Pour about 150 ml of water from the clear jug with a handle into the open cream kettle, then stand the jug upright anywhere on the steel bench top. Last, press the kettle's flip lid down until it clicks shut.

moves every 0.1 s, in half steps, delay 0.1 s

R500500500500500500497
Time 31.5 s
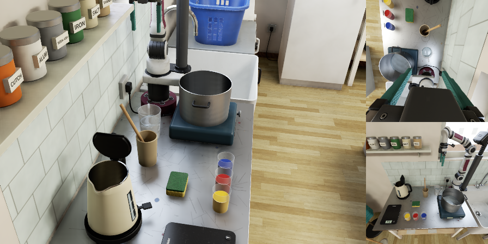C534 R467622577500600500402500518080

R500506500
R500514502502498500488
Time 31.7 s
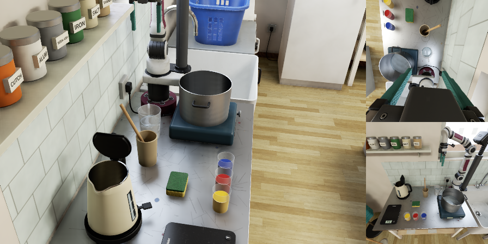C534 R467623577500600500402500518077

R499530506504496499500
R498546509506494501486
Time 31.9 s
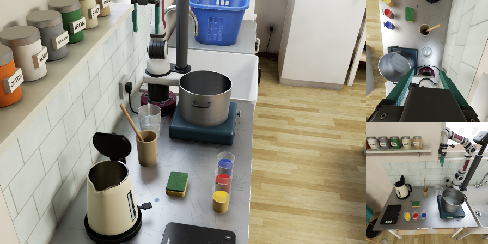C534 R467625578500600501401500516068

R499568513508492500500
R499588516512490500492
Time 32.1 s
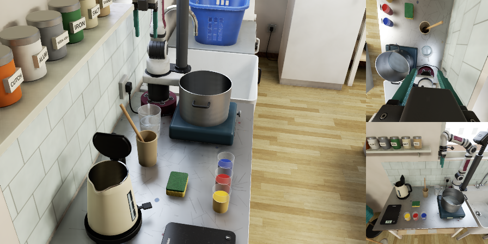C534 R467632579500600504401499514054

R500600518514488499500
R500604518514488499500
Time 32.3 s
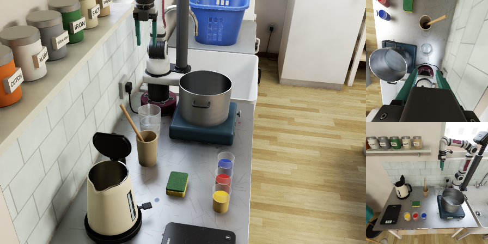C534 R467642581500600509400499510046

R498604519514488499500
R498606519515488501500
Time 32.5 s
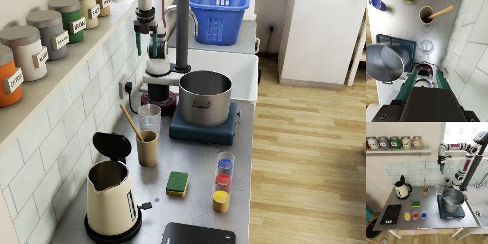C534 R467653583500599514400499505046

R498608521515488501500
R498610521512488500497
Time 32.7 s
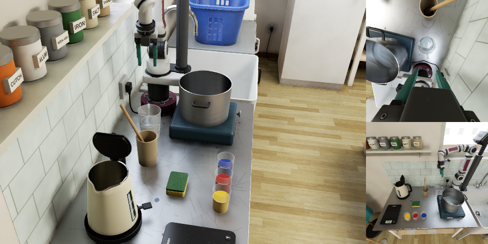C534 R467664585499598520400498501046

R498608519512488500500
R498606519512486500500
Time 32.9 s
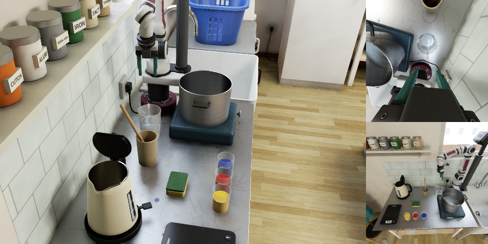C534 R467676587498597524400499497044

R498602519512488500500
R498598519510490500500
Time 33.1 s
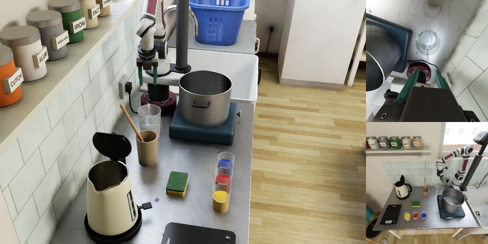C534 R466687589497596529400499492043

R499584516508492500500
R499566515506494499500
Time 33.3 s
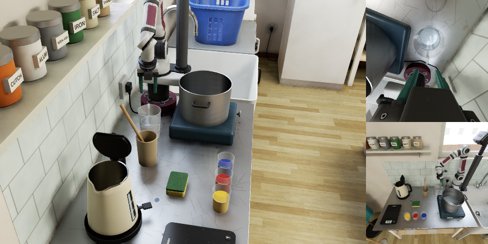C534 R466696591496594533401500489043

R498546511502496500500
R497528507
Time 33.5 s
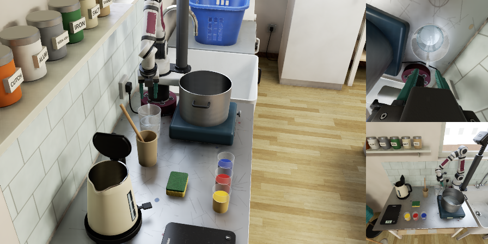C534 R466701592496594534401500488043

R500512502
R500504502500500500500
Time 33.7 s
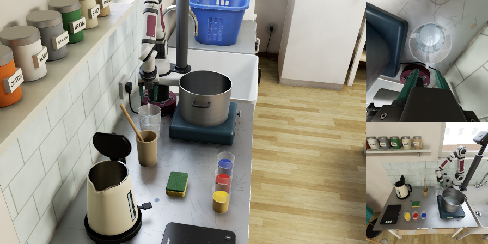C534 R466703592496594534401500487043

hold
hold
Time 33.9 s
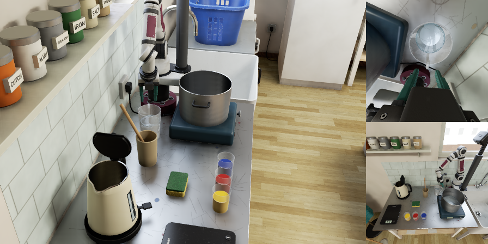C534 R466703593496594534401500487043

R500500498
R500508502
R499516506500500500496
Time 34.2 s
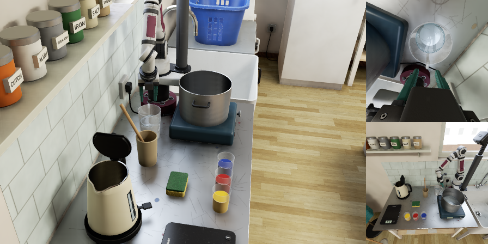C534 R466704593496594534401500487043

R499532513
R497548517500500500492
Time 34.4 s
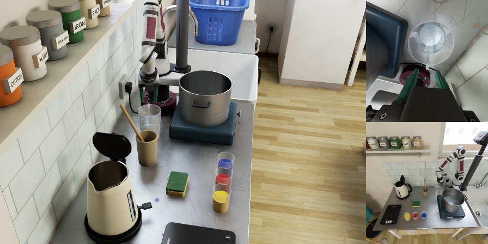C534 R466707594496594534401500487039

R498558519
R498558521500500500495
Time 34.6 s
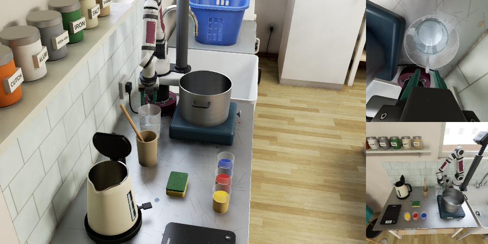C534 R466713596496594534401500487035

R498552519
R499542515
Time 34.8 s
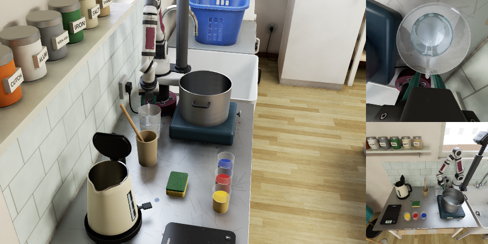C534 R465718598496594535401500487030

R498528511
R499516504
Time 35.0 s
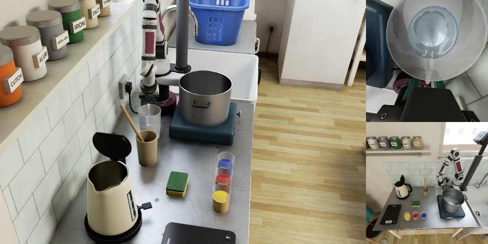C534 R465722599496594535401500487030

hold
hold
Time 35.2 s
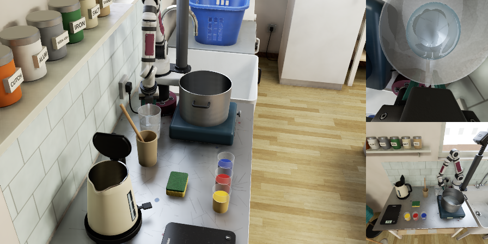C534 R465722599496594534401500487030

hold
R500500502500500500470
hold
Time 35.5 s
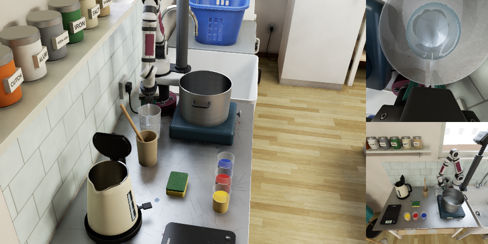C534 R465722599496594534401500487030

hold
hold
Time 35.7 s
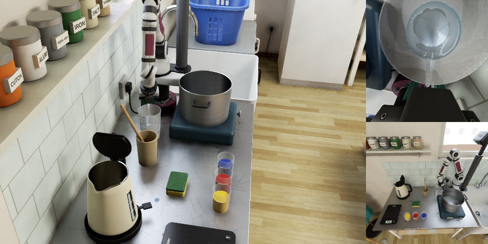C534 R465722599496594534401500487015

hold
hold
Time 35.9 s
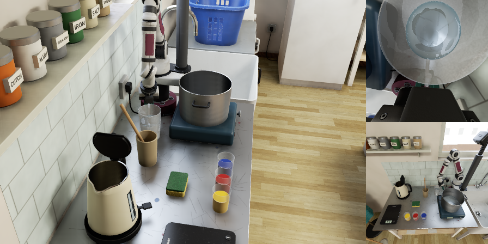C534 R465722599496594534401500487010

hold
hold
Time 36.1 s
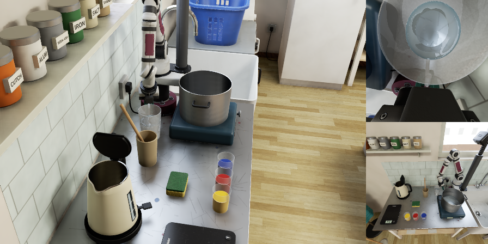C534 R465722599496594534401500487010

R500494500
R500486498
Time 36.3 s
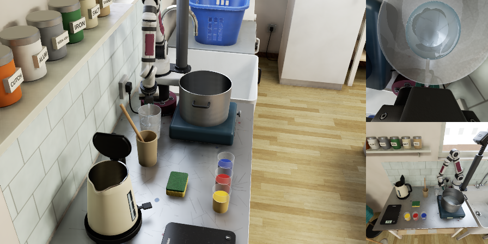C534 R465722599496594534401500487010

R505476495498502500500
R512468489496506499500
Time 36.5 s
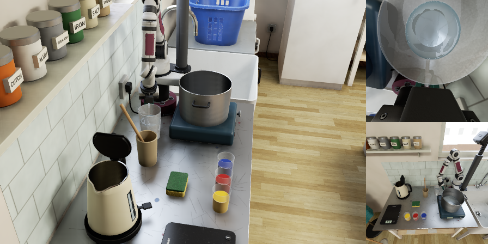C534 R465721599496593535401500487010

R524458479496514499500
R536452468498520500500
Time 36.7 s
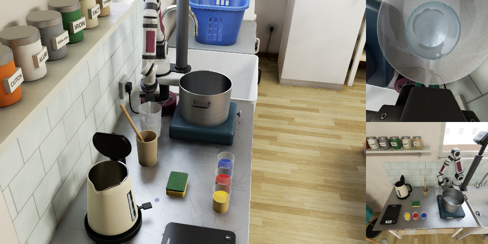C534 R467717598497594535401500490010

R550454455500528500500
R562458444498534498500
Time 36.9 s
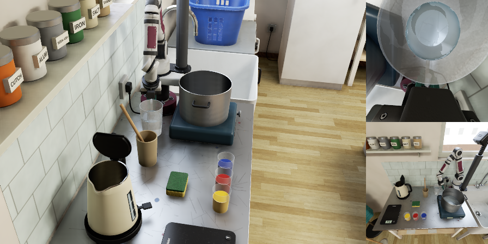C534 R471712595498594535400499498010

R569462437498540498500
R572462434498540498500
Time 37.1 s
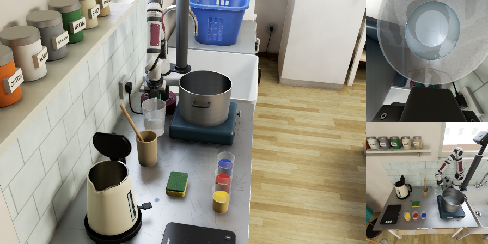C534 R477708589503594535401499510010

R572466432498540498500
R569472430496538499500
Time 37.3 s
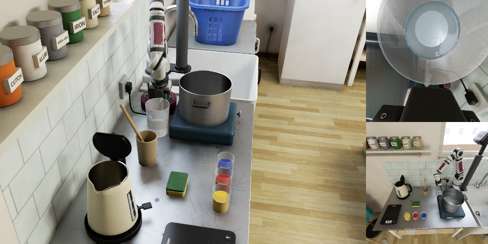C534 R485705582507593535403499524010

R571484430496538499500
R575496429496538499500
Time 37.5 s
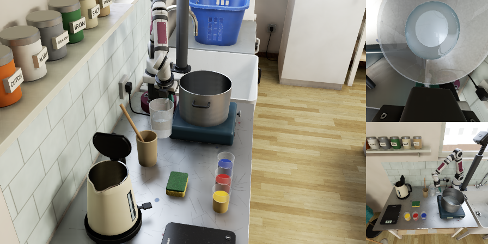C534 R492702575512594533407499536010

R578510431496536499500
R578522433496534499500
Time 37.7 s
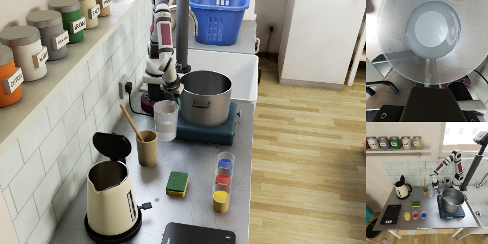C534 R500702568516594532412498548010

R578530433496534499500
R578530431496536499500
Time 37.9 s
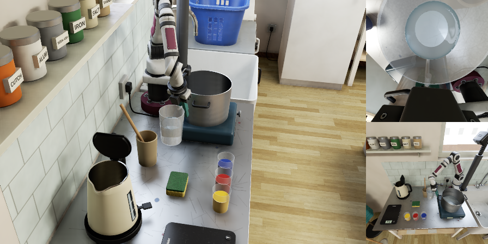C534 R508705562519593530418499558010

R576526431496536501500
R572520432496538501500
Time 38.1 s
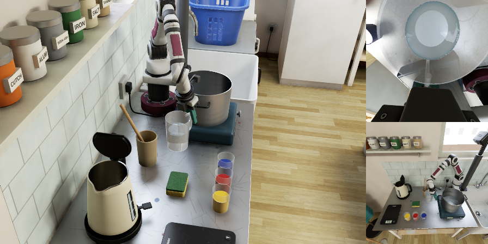C534 R515708555523593527426499567010

R570520432496538501500
R564520436496536501500
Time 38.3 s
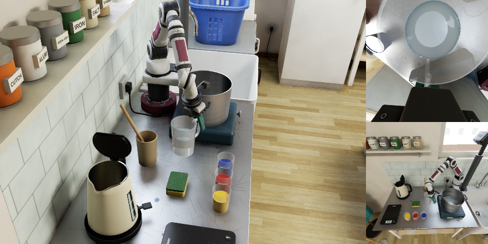C534 R523710549526593524435498576010

R552526444496532501500
R540532455496526501500
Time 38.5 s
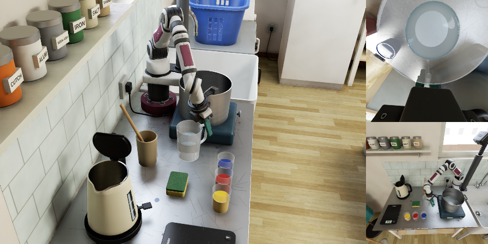C534 R529712542529593521444498583010

R524538468496516501500
R512536481496510501500
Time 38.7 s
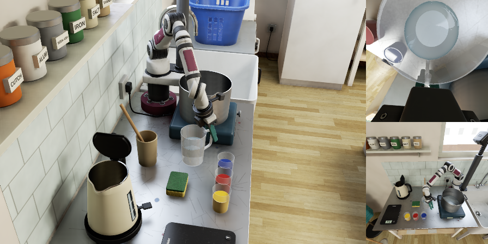C534 R533716539531593519451499587010

R502530491
R499520496
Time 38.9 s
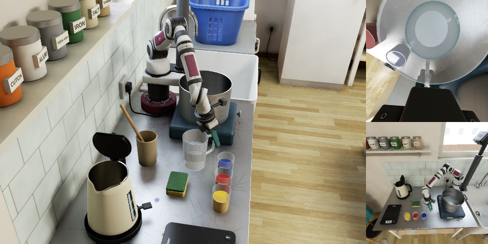C534 R534720537532593517453500588010

R498510498
R498506498499500504519
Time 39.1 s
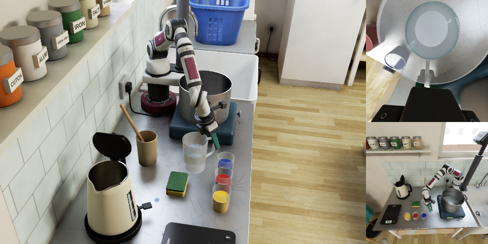C534 R534722537532593517454500589010

R498504500498500502500
hold
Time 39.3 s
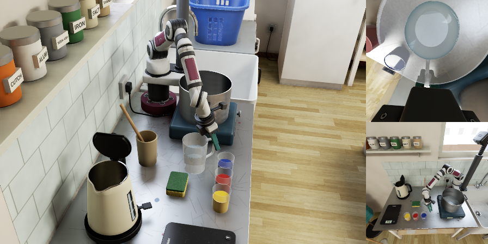C534 R534722537530594516454500589014

hold
hold
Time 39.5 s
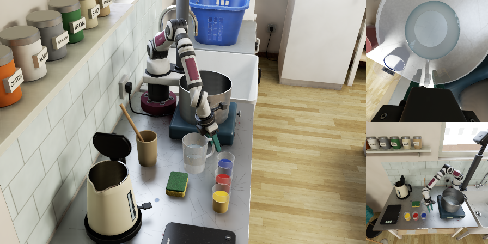C534 R534722537531594516454500589029

hold
R500500500499500504500
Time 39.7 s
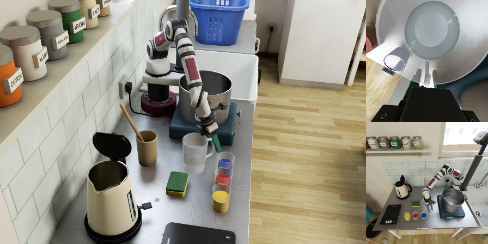C534 R534722537530594516454500589029

R498502498496500509500
R495506497490500519500
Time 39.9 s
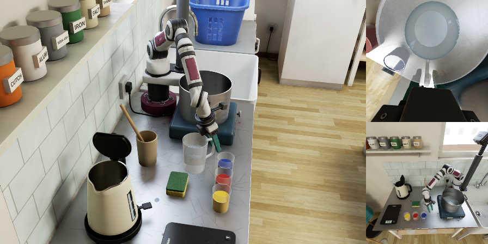C534 R534722537529595515454500589029

R491508496485500528500
R491510496484500532500
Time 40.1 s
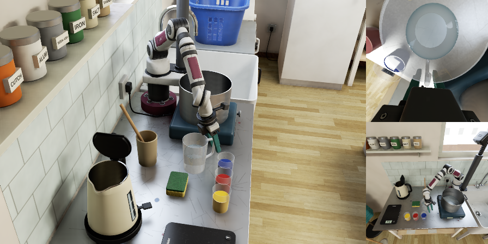C534 R533723536522597511454500589029

R491510496483500534500
R491508494481500535500
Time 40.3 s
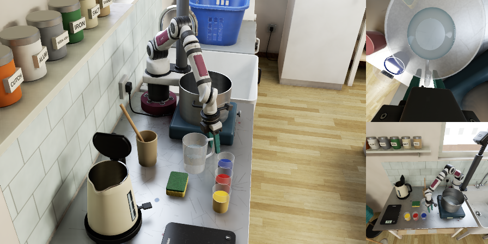C534 R532724536510599506454500589029

R491508494481500537500
R489510496483500536500
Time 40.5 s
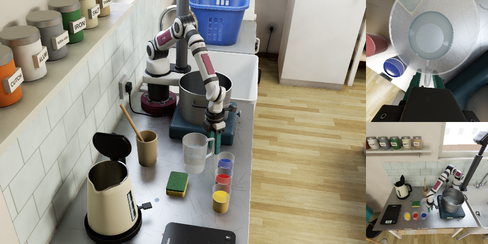C534 R531725535498600499454500589029

R489510496483500534500
R491508494481500535500
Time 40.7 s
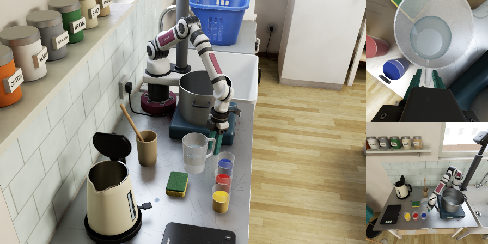C534 R530726535485599493454499589029

R491508494481500535500
R491510496481500537500
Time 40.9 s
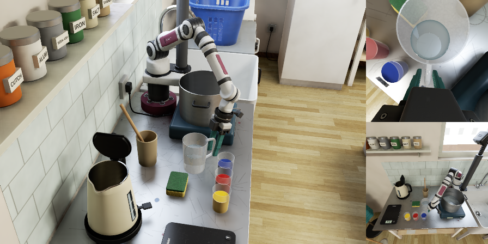C534 R529727534474596487454500589029

R491510496481500537500
R491510494481500535500
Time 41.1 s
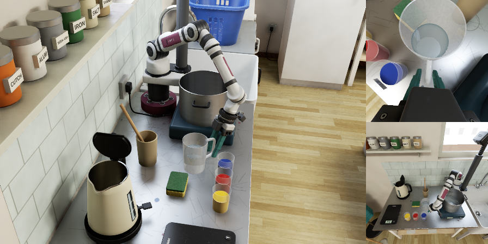C534 R528728534462590481454500589029

R489508494481500535500
R489508494481500535500
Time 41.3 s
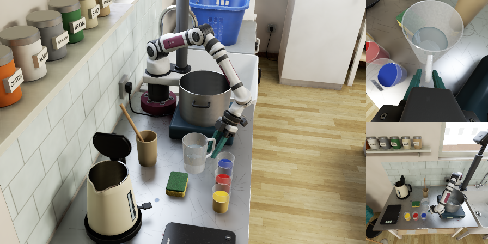C534 R527729533451584475454500589029

R491508496481500535500
R491510496483500534500
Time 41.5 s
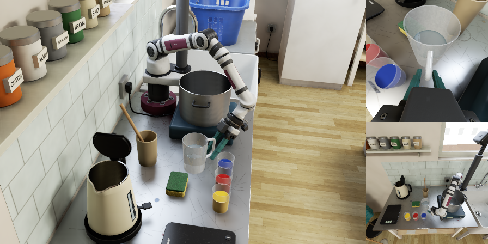C534 R526730533441575470454500589029

R491510496484500532500
R493506497488500523500
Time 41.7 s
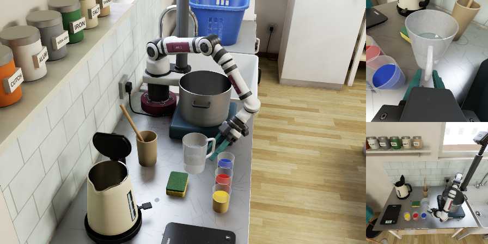C534 R525731532433566466454500589029

R496504499493498514500
hold
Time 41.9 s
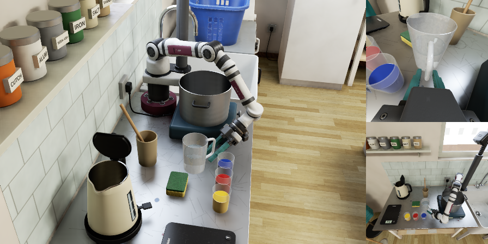C534 R525731532428559463454500589029

R500502500498500502500
R500500500
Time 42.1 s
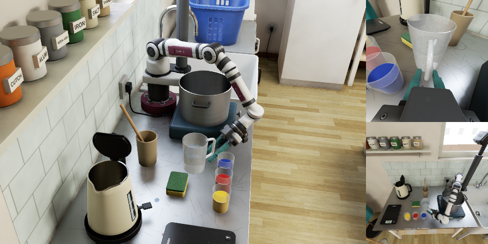C534 R525731532428558462454500589029

R500500500500500500471
hold
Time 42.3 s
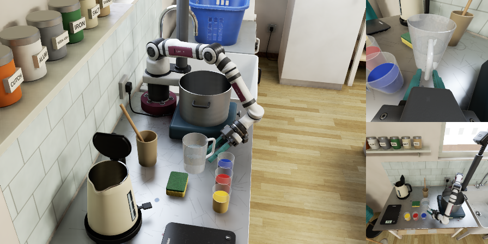C534 R525731532427557462454500589029

hold
hold
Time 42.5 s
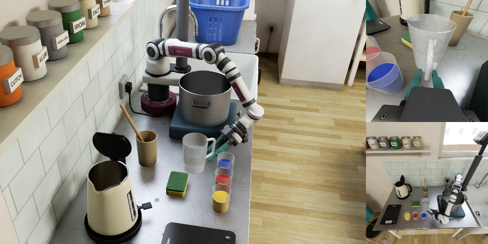C534 R525731532427558462454500589012

hold
hold
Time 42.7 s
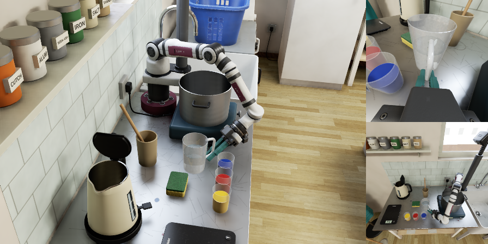C534 R525731532428558462454500589010

hold
hold
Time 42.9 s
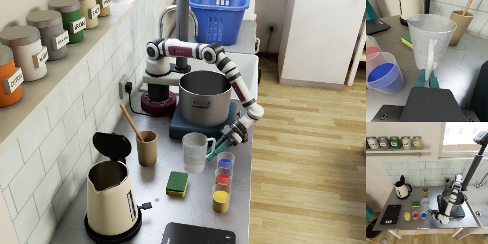C534 R525731532428558462454500589010

R500494500
R500486498
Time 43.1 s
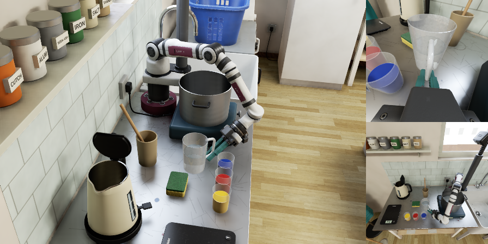C534 R525731532428558462454500589010

R496472493
R495458485496498503500
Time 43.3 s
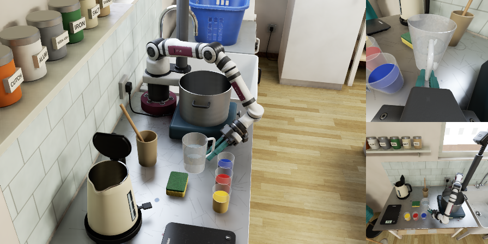C534 R525730532428559462454500589010

R490444469492494502500
R484438452490490500500
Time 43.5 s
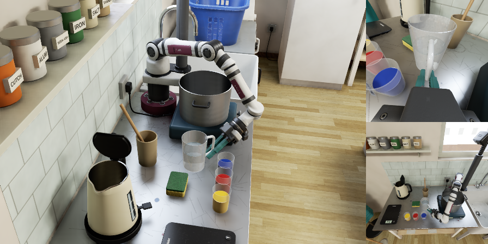C534 R524725530428558461453501588010

R474436436488488500500
R467440421487486499500
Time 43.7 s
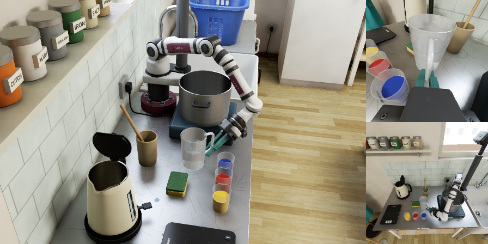C534 R522719524431558456449505586010

R465442411489482496500
R462446408492482493500
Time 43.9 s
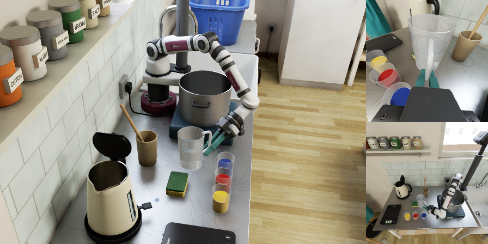C534 R518713516434557450445509583010

R460450406496482493500
R460454406500482490500
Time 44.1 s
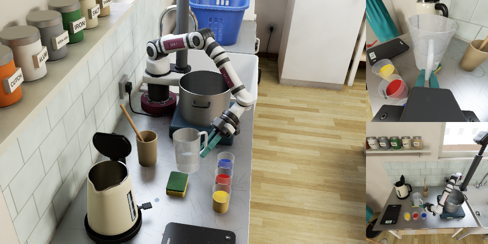C534 R514708506440558445440512579010

R460456404504480489500
R459454402503480487500
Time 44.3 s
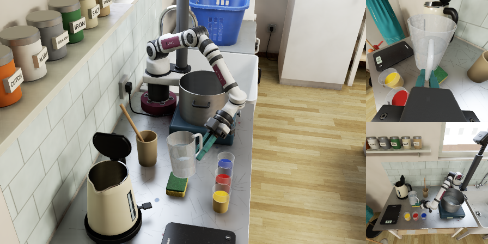C534 R510704497447562442435514575010

R459454402499480486500
R461454402497480484500
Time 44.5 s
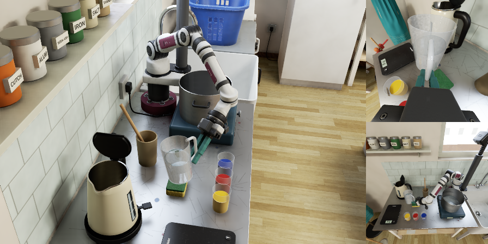C534 R506700487455566440431516570010

R462454404495482485500
R463454410492484483500
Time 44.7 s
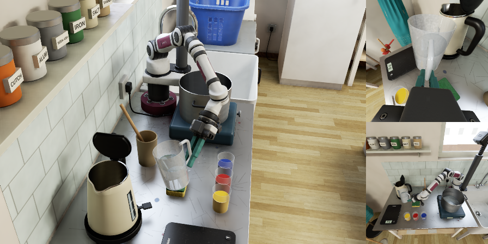C534 R502696477463569437427520565010

R463454422490486480500
R465456438491488475500
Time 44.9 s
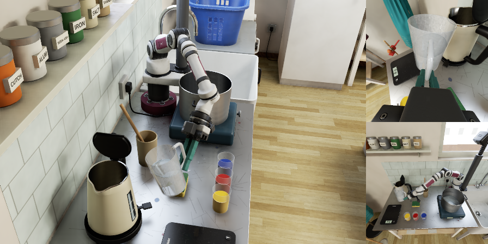C534 R499692468472570434425526560010

R465456458492492471500
R466458476492496471500
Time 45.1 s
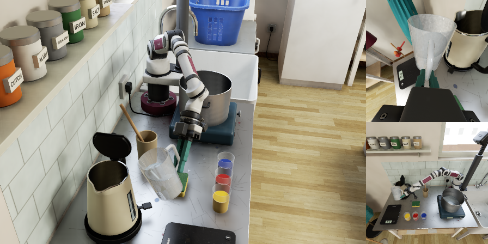C534 R495688463482571432425535557010

R469462488492500473500
R474468495495502477500
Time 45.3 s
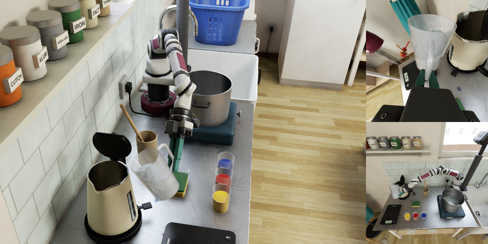C534 R492684461491571431429544555010

R481478498497502484500
R487484499496502491500
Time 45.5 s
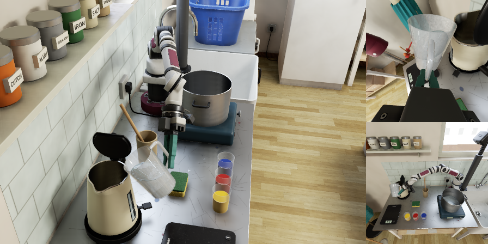C534 R489682461496572430433550555010

hold
hold
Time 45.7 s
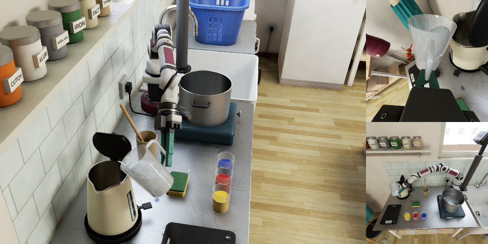C534 R488680461498571430435553555010

hold
hold
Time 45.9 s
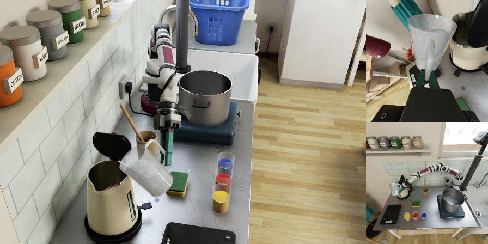C534 R488681461498571430435553555010

hold
hold
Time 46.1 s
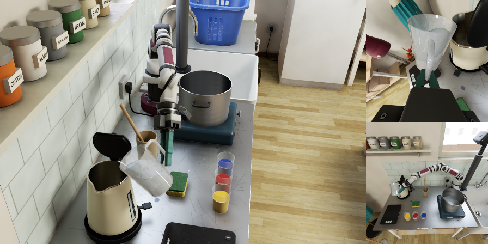C534 R488681461498571430435553555010

hold
hold
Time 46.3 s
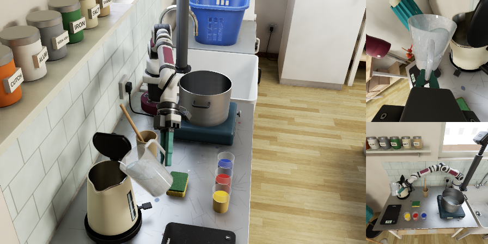C534 R488681461498571430435553555010

hold
hold
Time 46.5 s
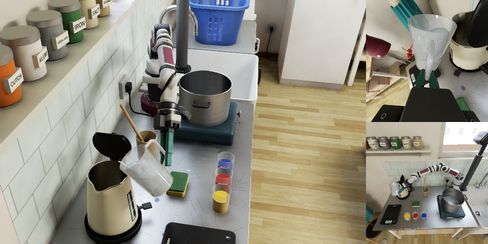C534 R488681461498571430435553555010

hold
R498494498498500498500
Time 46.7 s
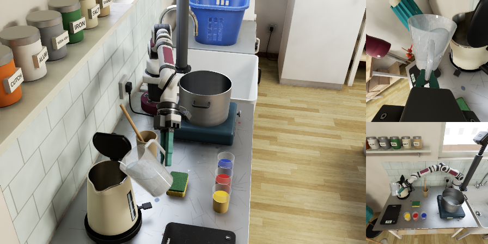C534 R488681461498571430435553555010

R496488499497500495500
R490480500496500489500
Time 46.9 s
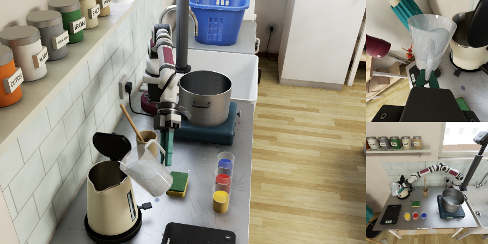C534 R488680461499571430436554555010

R485472499496500482500
R482466500495500477500
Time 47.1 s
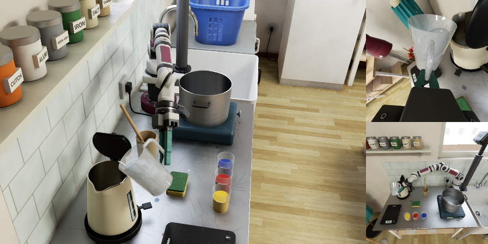C534 R487678461503571429439557555010

R482466500495500475500
R484470499496500478500
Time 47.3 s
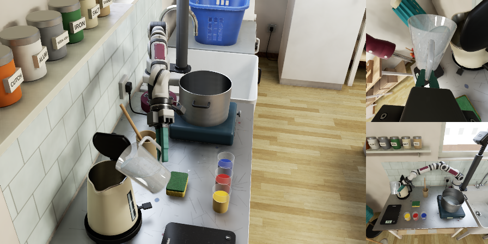C534 R485675461510569429444563554010

R487474499496500480500
R492480500496500482500
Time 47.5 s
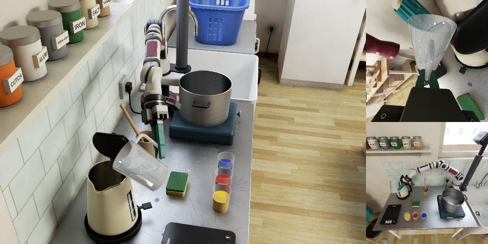C534 R484672461516568428449568553010

R496482499497502484500
R498484498497502486500
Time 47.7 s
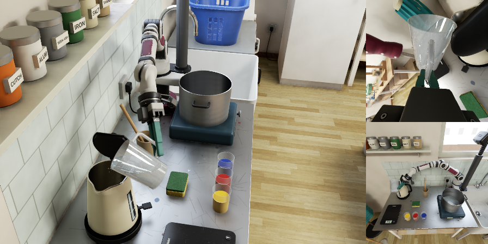C534 R483671461520566428454571553010

R496484499497502486500
R494484499497500484500
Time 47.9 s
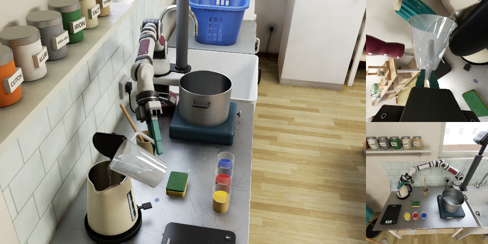C534 R483669461523565428458574553010

R494482501497500484500
R496484501497500484500
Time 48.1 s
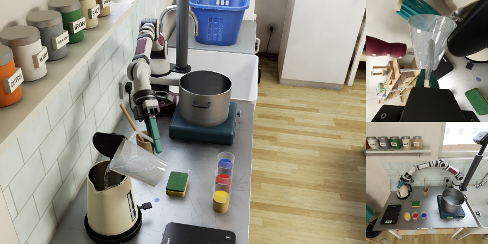C534 R483668461528563427463577552010

R494484499497502486500
R494486499498500488500
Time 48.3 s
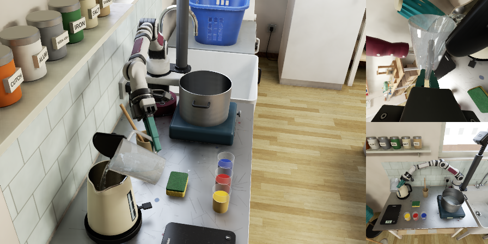C534 R482666461531561427468579552010

R496488499498500490500
R496494499499500494500
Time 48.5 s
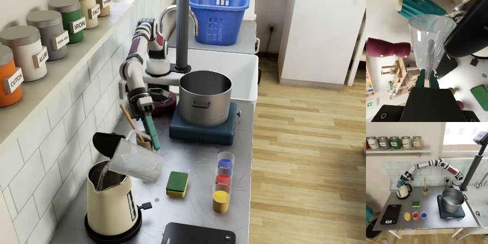C534 R482665461534559427471580552010

hold
R500504500499500506500
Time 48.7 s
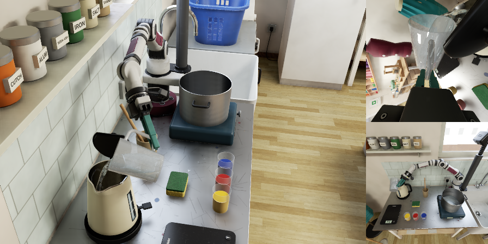C534 R481665461535559427473581552010

R502508500499500513500
R504512499499500516500
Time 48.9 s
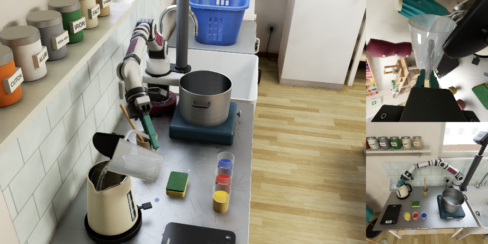C534 R481666461533560427471580552010

R504516499500500518500
R506518501501500522500
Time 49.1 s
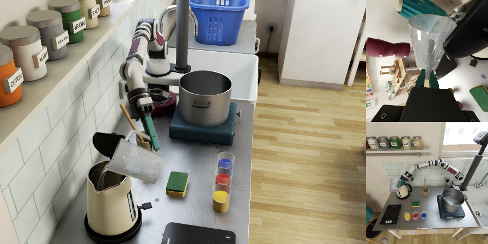C534 R482667461529562427466578553010

R506518501499500527500
R506520499501498533500
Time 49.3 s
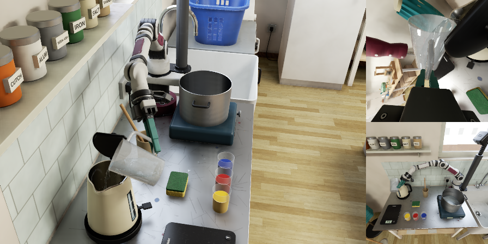C534 R482669461524564427460575553010

R508524498501498535500
R512530500502500538500
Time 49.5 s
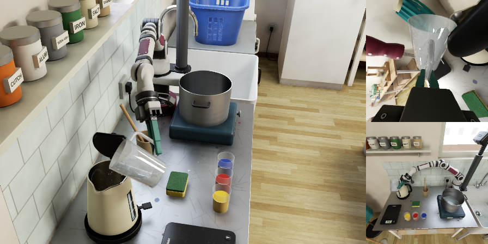C534 R483672461517567428451569553010

R514536499502500538500
R518540498501498535500
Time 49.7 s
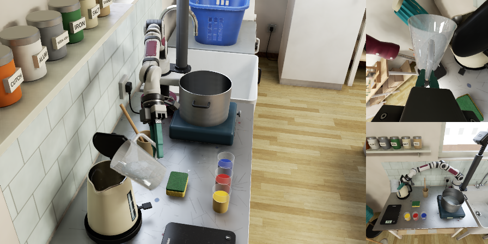C534 R484675461507570429443561554010

R518538498500498531500
R514528499501500522500
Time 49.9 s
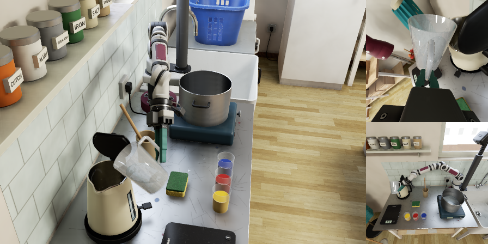C534 R486679461499570429436554554010

R510516500499500515500
hold
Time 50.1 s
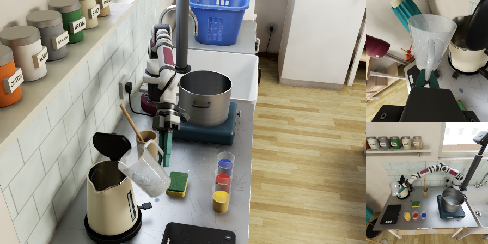C534 R487682461494571429432549555010

R502500500498498502500
hold
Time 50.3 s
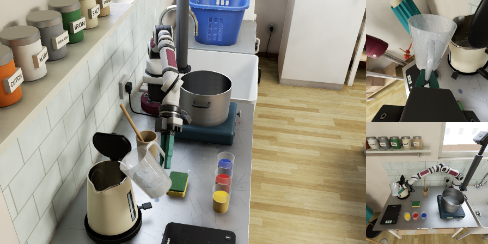C534 R488683461493570429431548554010

hold
hold
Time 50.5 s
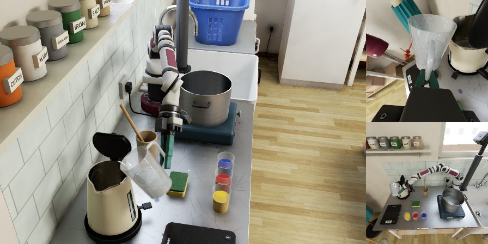C534 R488683461493570429431548554010

hold
hold
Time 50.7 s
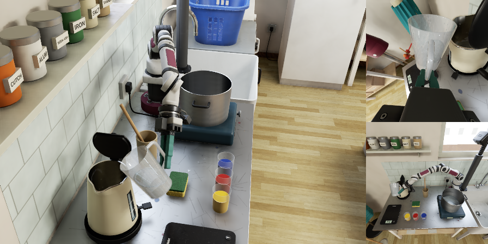C534 R488683461493570429431548554010

hold
hold
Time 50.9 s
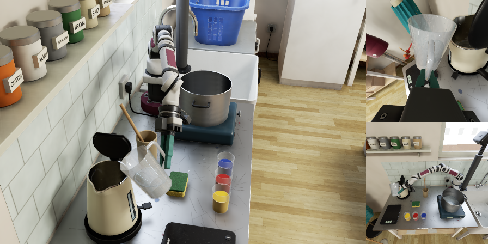C534 R488683461493570429431548554010

hold
R500498500498500502500
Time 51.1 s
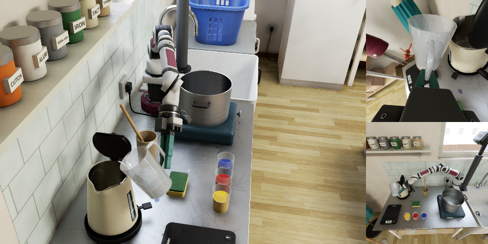C534 R488683461493570429431548554010

hold
hold
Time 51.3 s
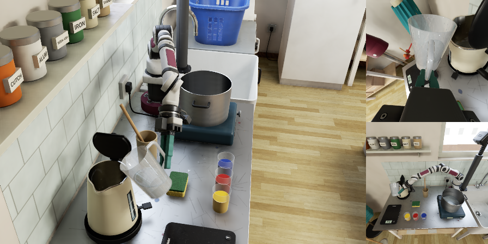C534 R488683461493570429431548554010

hold
hold
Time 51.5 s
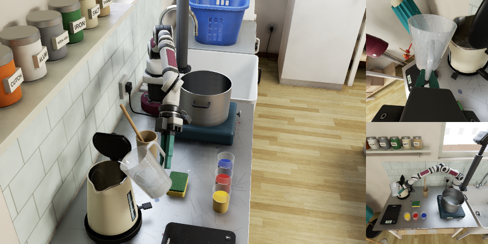C534 R488683461493570429431548554010

hold
R502500498498500502500
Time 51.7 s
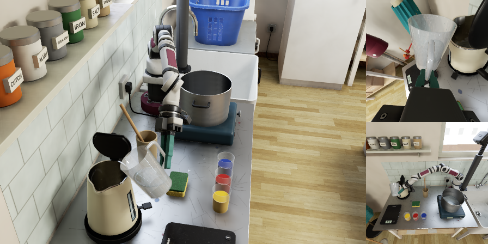C534 R488683461493570429431548554010

R506504499499500506500
R514512499499502515500
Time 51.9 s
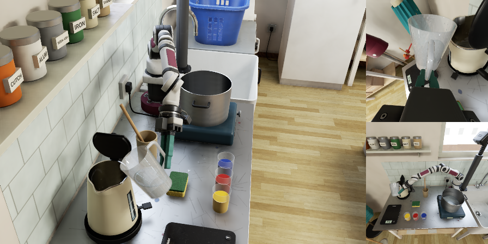C534 R488683461492570429430547554010

R520518500500502520500
R528526508503502526500
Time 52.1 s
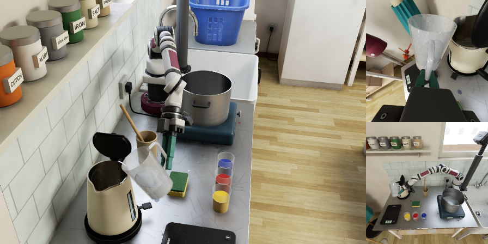C534 R489685461488570429428543555010

R533530520504504528500
R538536537504508528500
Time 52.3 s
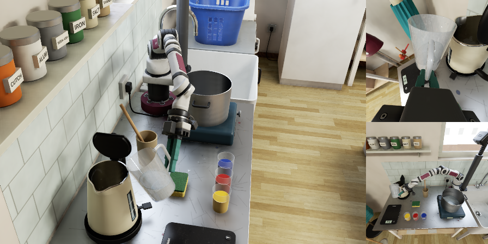C534 R492687462480569431425535556010

R542538553503510524500
R541538571504514520500
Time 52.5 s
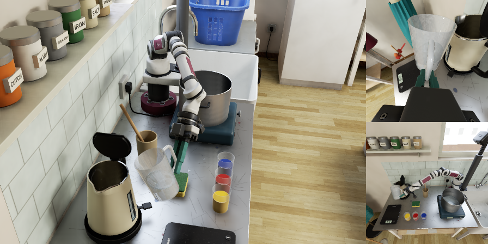C534 R496691466471568432424527559010

R540538586503518516500
R540538596501520516500
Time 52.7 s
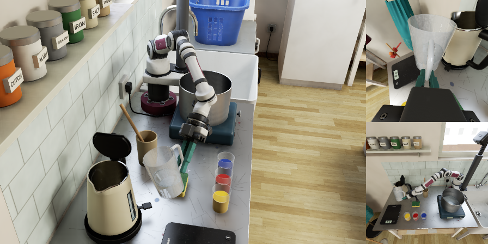C534 R501695473464567435426522564010

R540540596501522516500
R538540596499522516500
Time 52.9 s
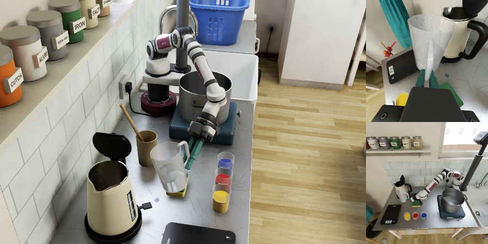C534 R505699483455564438430518569010

R536538595497522517500
R536540597497522517500
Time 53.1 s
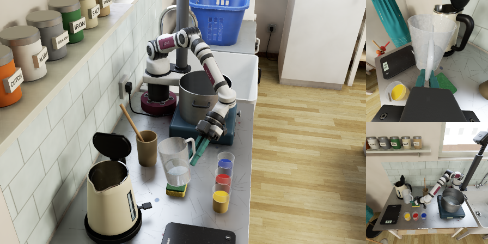C534 R509703493447561441434515574010

R537540599499522516500
R537544599503520514500
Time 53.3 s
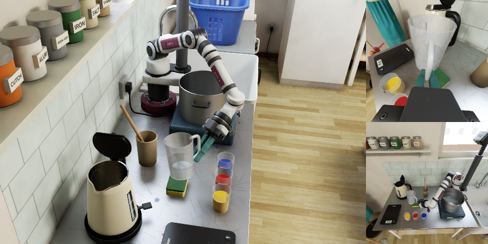C534 R512707502439557445440512579010

R539546598506518509500
R538550594509516506500
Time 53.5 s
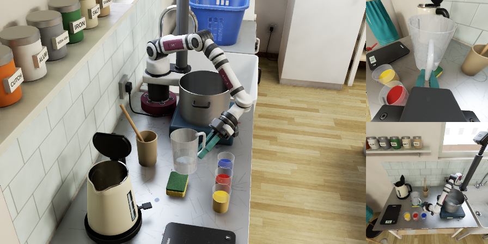C534 R516711512433555449445509583010

R534552587511514504500
R529554572511512502500
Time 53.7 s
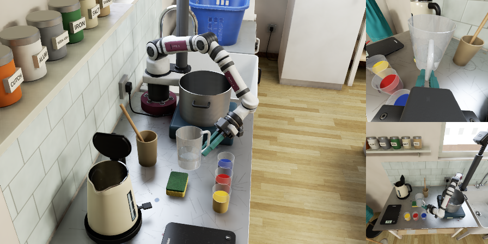C534 R520716521430555455449505586010

R522554557508508500500
R514550536506506501500
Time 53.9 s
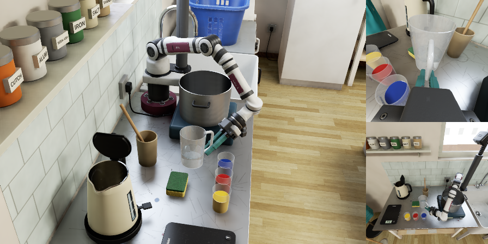C534 R523722528428556459452502588010

R506544521
R502532510
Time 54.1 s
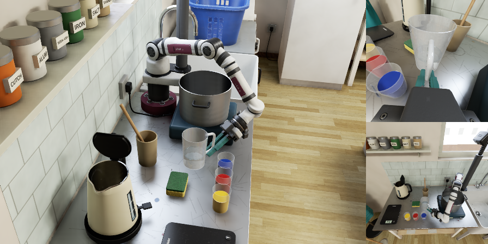C534 R524727531427557462454501589010

R501522504
R500512500
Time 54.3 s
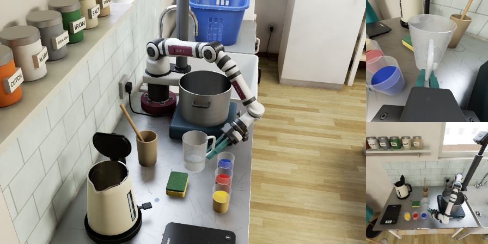C534 R525730532427557462454501589010

R500508500502500500534
hold
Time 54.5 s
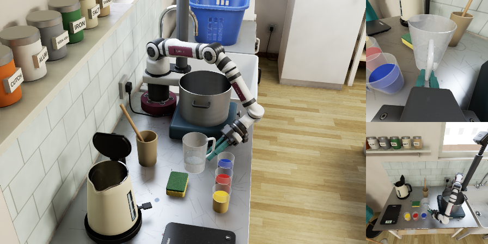C534 R525731532427557462454500589010

hold
hold
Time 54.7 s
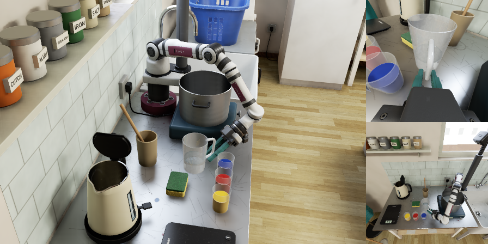C534 R525731532428558462454500589034

hold
hold
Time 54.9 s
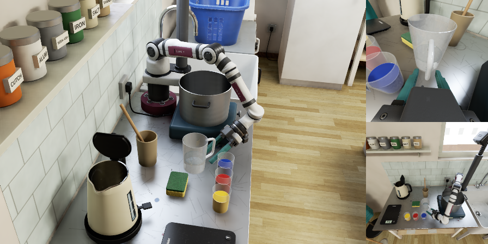C534 R525731532427558462454500589044

hold
hold
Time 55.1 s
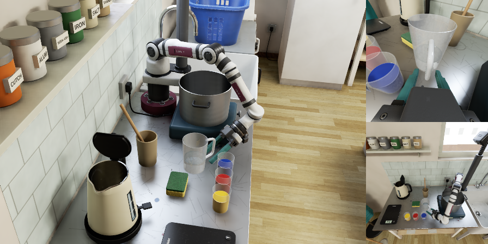C534 R525731532427558462454500589044

R504494501
R509488506
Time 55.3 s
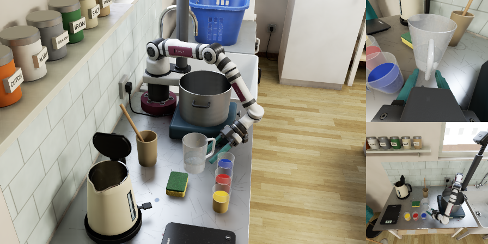C534 R525731532427558462454500589044

R521478512
R530468516
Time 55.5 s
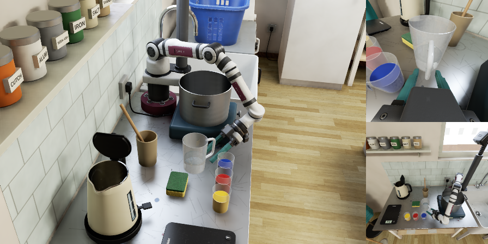C534 R526730533427558462454500589044

R532454516
R525442513500498500503
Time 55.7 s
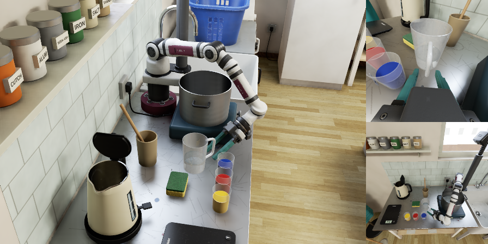C534 R529726535428558462454500589044

R509430506500494498500
R489424496498492498507
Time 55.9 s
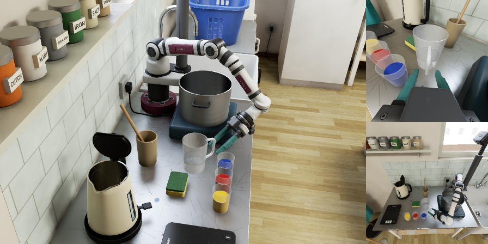C534 R532720536428558461453500588046

R466418485497492496500
R450416478499490496500
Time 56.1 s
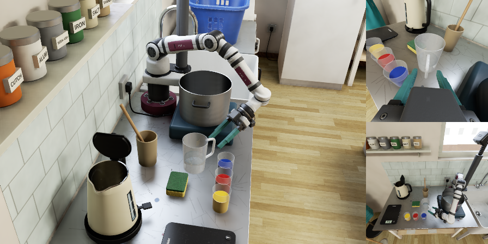C534 R530712535430558458450501586051

R441416471500488498500
R433420465500488500503
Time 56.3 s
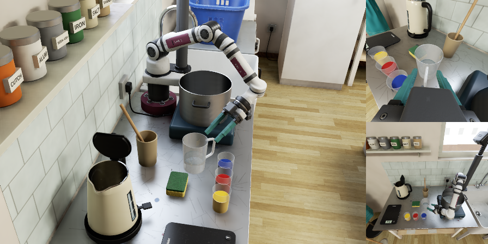C534 R524703532433560455446503584051

R430428457501486504500
R427436452501484506500
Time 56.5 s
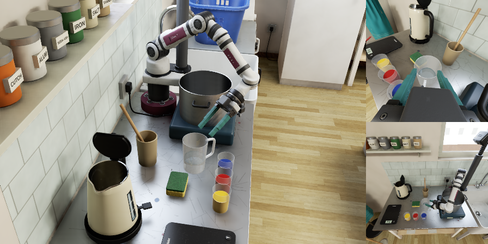C534 R518695529436560452442503582054

R425446446500482510500
R422452441500480512500
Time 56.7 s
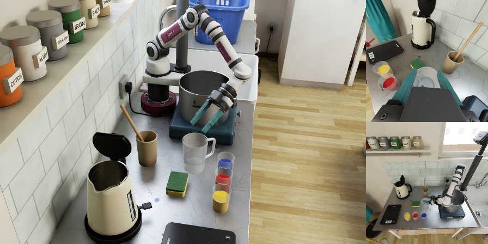C534 R510689524437559449437501578054

R420458437500478512500
R420458437500478512500
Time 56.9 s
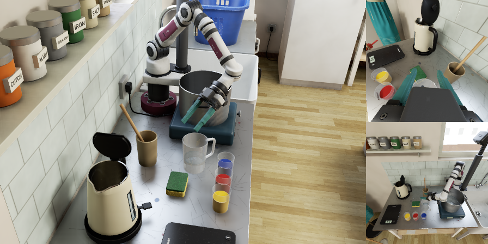C534 R502684518439557444432498573054

R418460437500480510500
R416460438498482509500
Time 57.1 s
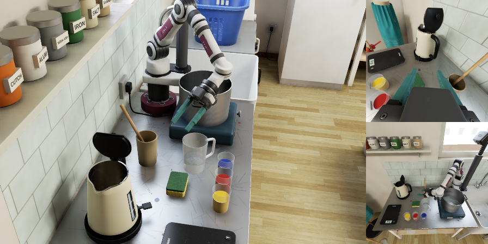C534 R494680511442555440426495568054

R412462439497482505500
R412462439496482501500
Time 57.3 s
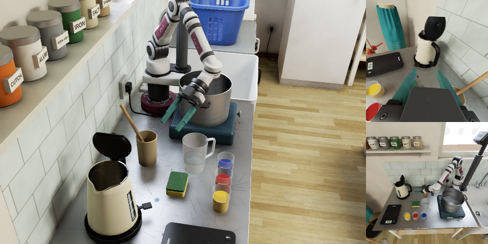C534 R485676505444553436422494563054

R410464441496482499500
R411466443494482499500
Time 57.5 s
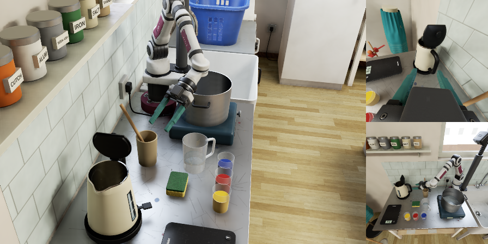C534 R476672499449553432419495558054

R411468445493484497500
R415468446493484497500
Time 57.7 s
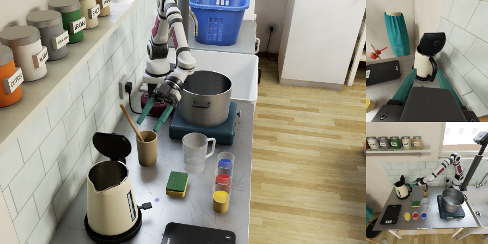C534 R467669493453552428415496553054

R427472454496486499500
R441476461496488499500
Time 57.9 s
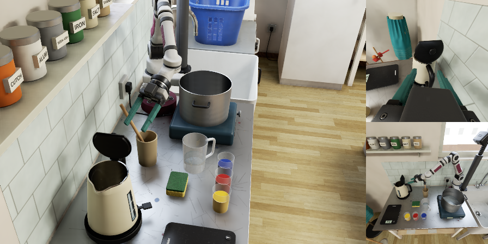C534 R459666488458551425412499548054

R460484474
R476490483498496498500
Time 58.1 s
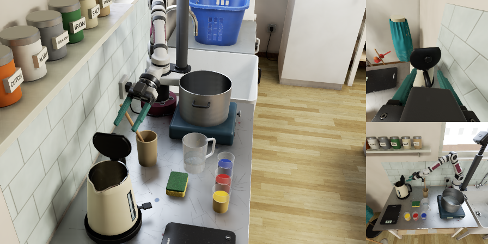C534 R454664485461551423411500545054

R488496490498498500500
hold
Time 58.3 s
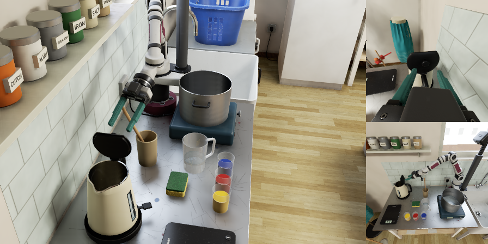C534 R452663483462550422410500544054

hold
hold
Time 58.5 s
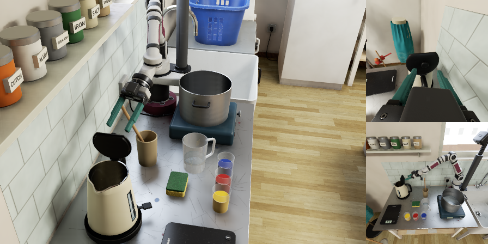C534 R451663483462550422410500544054

R498500492
R496502482
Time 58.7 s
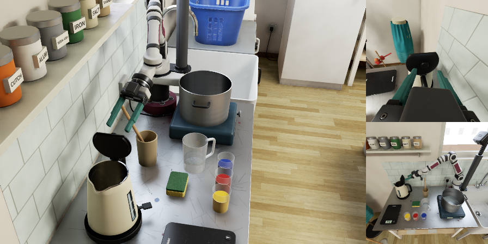C534 R451663483462550422410500544054

R495504466
R493506455
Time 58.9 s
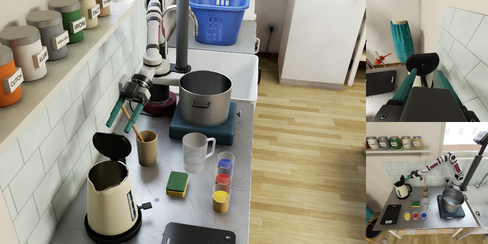C534 R451663481462550422410500544054

R491506447
R488506443
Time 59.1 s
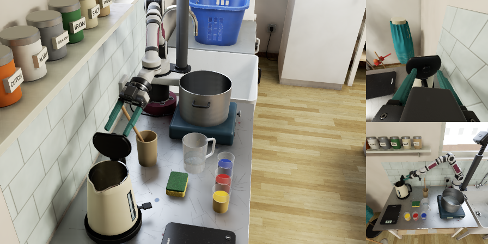C534 R450664476462550422410500544054

R488508441
R489510439
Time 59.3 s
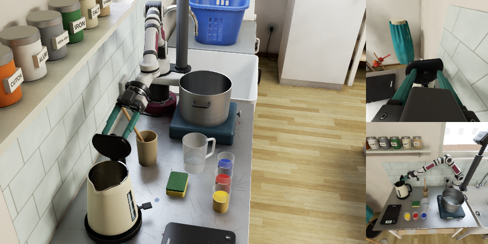C534 R449665470462550423410500544054

R490516443
R489526447
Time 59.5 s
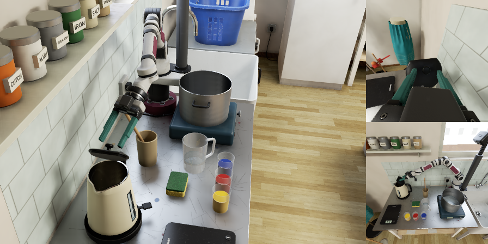C534 R448666464462550423410500544054

R490536451
R491542457
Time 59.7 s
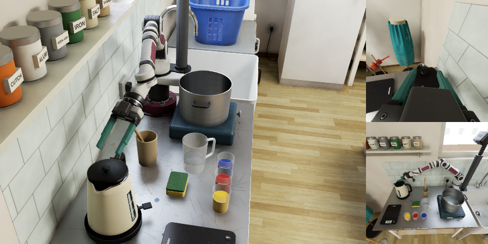C534 R447669459462550423410500544054

R495544464
R496542472
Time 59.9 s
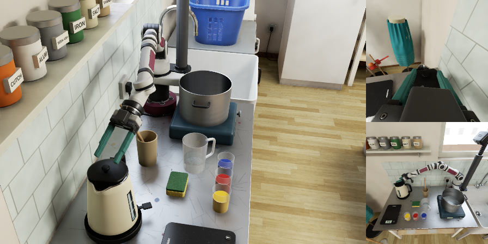C534 R446674455462550423410500544054

R498536480
R497528486
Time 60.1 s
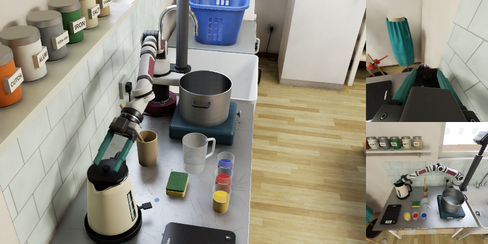C534 R445678452462550422410500544054

R498520492
R499520496
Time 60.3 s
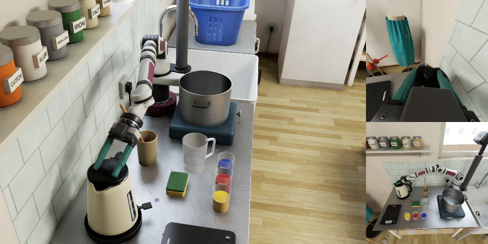C534 R445680451462550422410500544054

R500520500
R500526500
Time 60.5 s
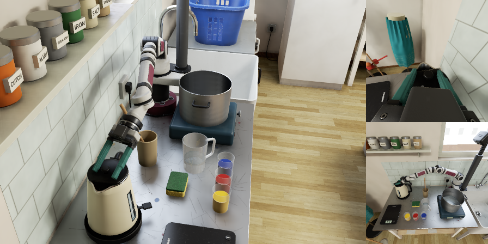C534 R445680450461549422410499544054

R500528502
R501530504
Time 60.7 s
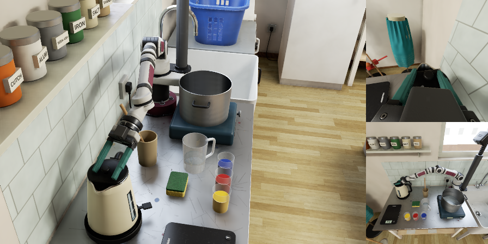C534 R445681450461548421410499544054

hold
hold
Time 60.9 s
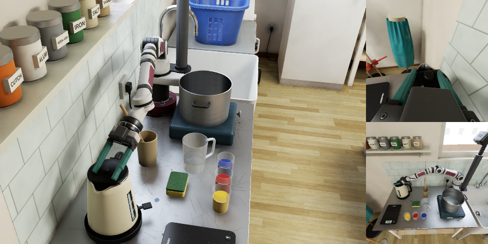C534 R445681450461547421410498544054

R501522506
R501514506
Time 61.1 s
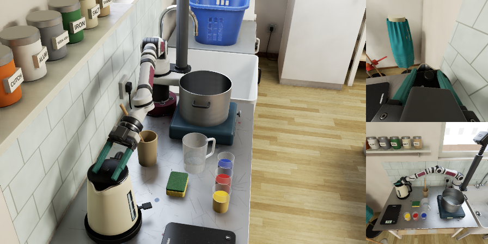C534 R445681450461547421410498544054

R504494509
R509470514
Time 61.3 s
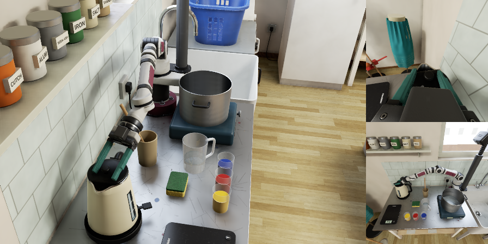C534 R445681450461548421410498544054

R515444525
R520434537
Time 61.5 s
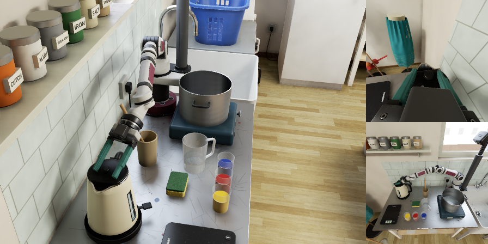C534 R446677452461549422410499544054

R521438541
R518446537502500500503
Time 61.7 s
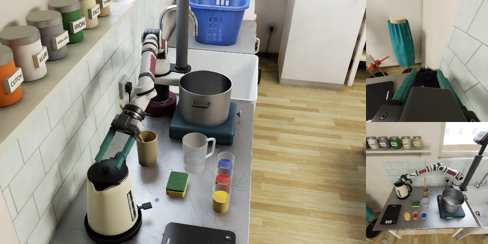C534 R448670456462549422410500544054

R512460528
R508476517
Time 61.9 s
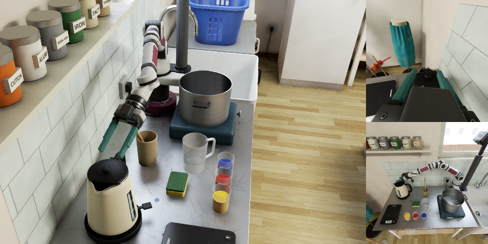C534 R450665459462550422410500544054

R504490507
R500496502
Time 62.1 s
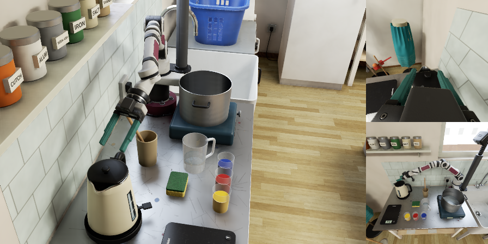C534 R451663460462550422410500544057

hold
hold
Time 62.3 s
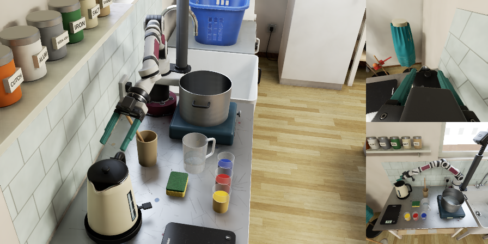C534 R451663461462550422410500544057

hold
hold
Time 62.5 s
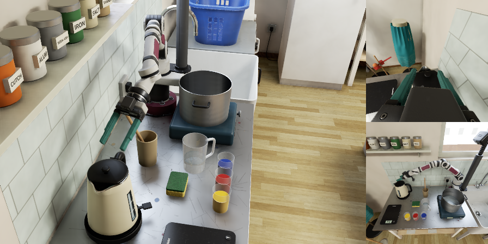C534 R451663461462550422410499544057

hold
hold
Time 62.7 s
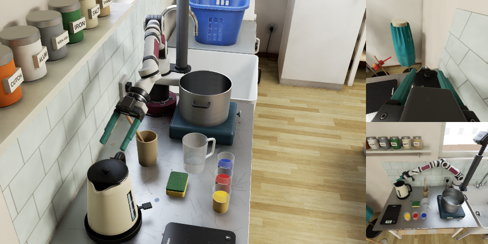C534 R451663461462550422410499544057

hold
hold
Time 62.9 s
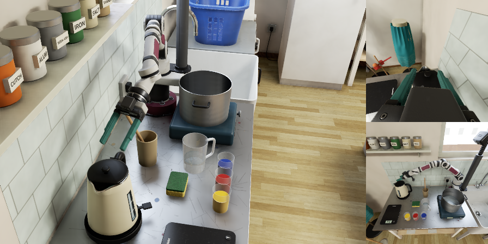C534 R451663461462550422410499544057

hold
hold
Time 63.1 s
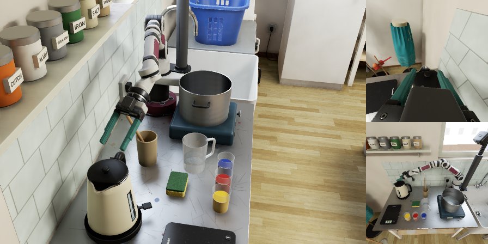C534 R451663461462550422410499544057

hold
hold
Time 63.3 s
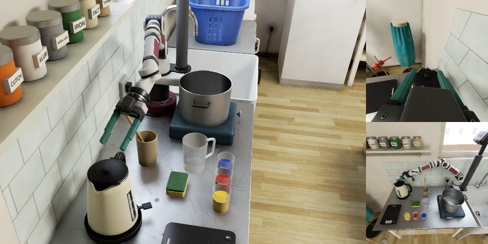C534 R451663461462550422410499544057

hold
hold
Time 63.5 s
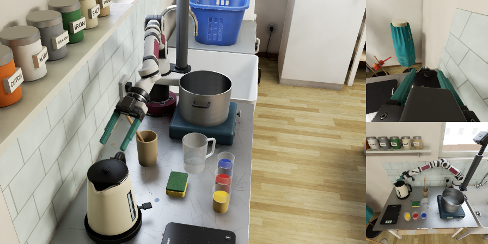C534 R451663461462550422410499544057

hold
hold
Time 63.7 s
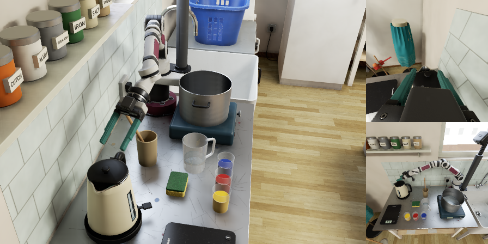C534 R451663461462550422410499544057

done
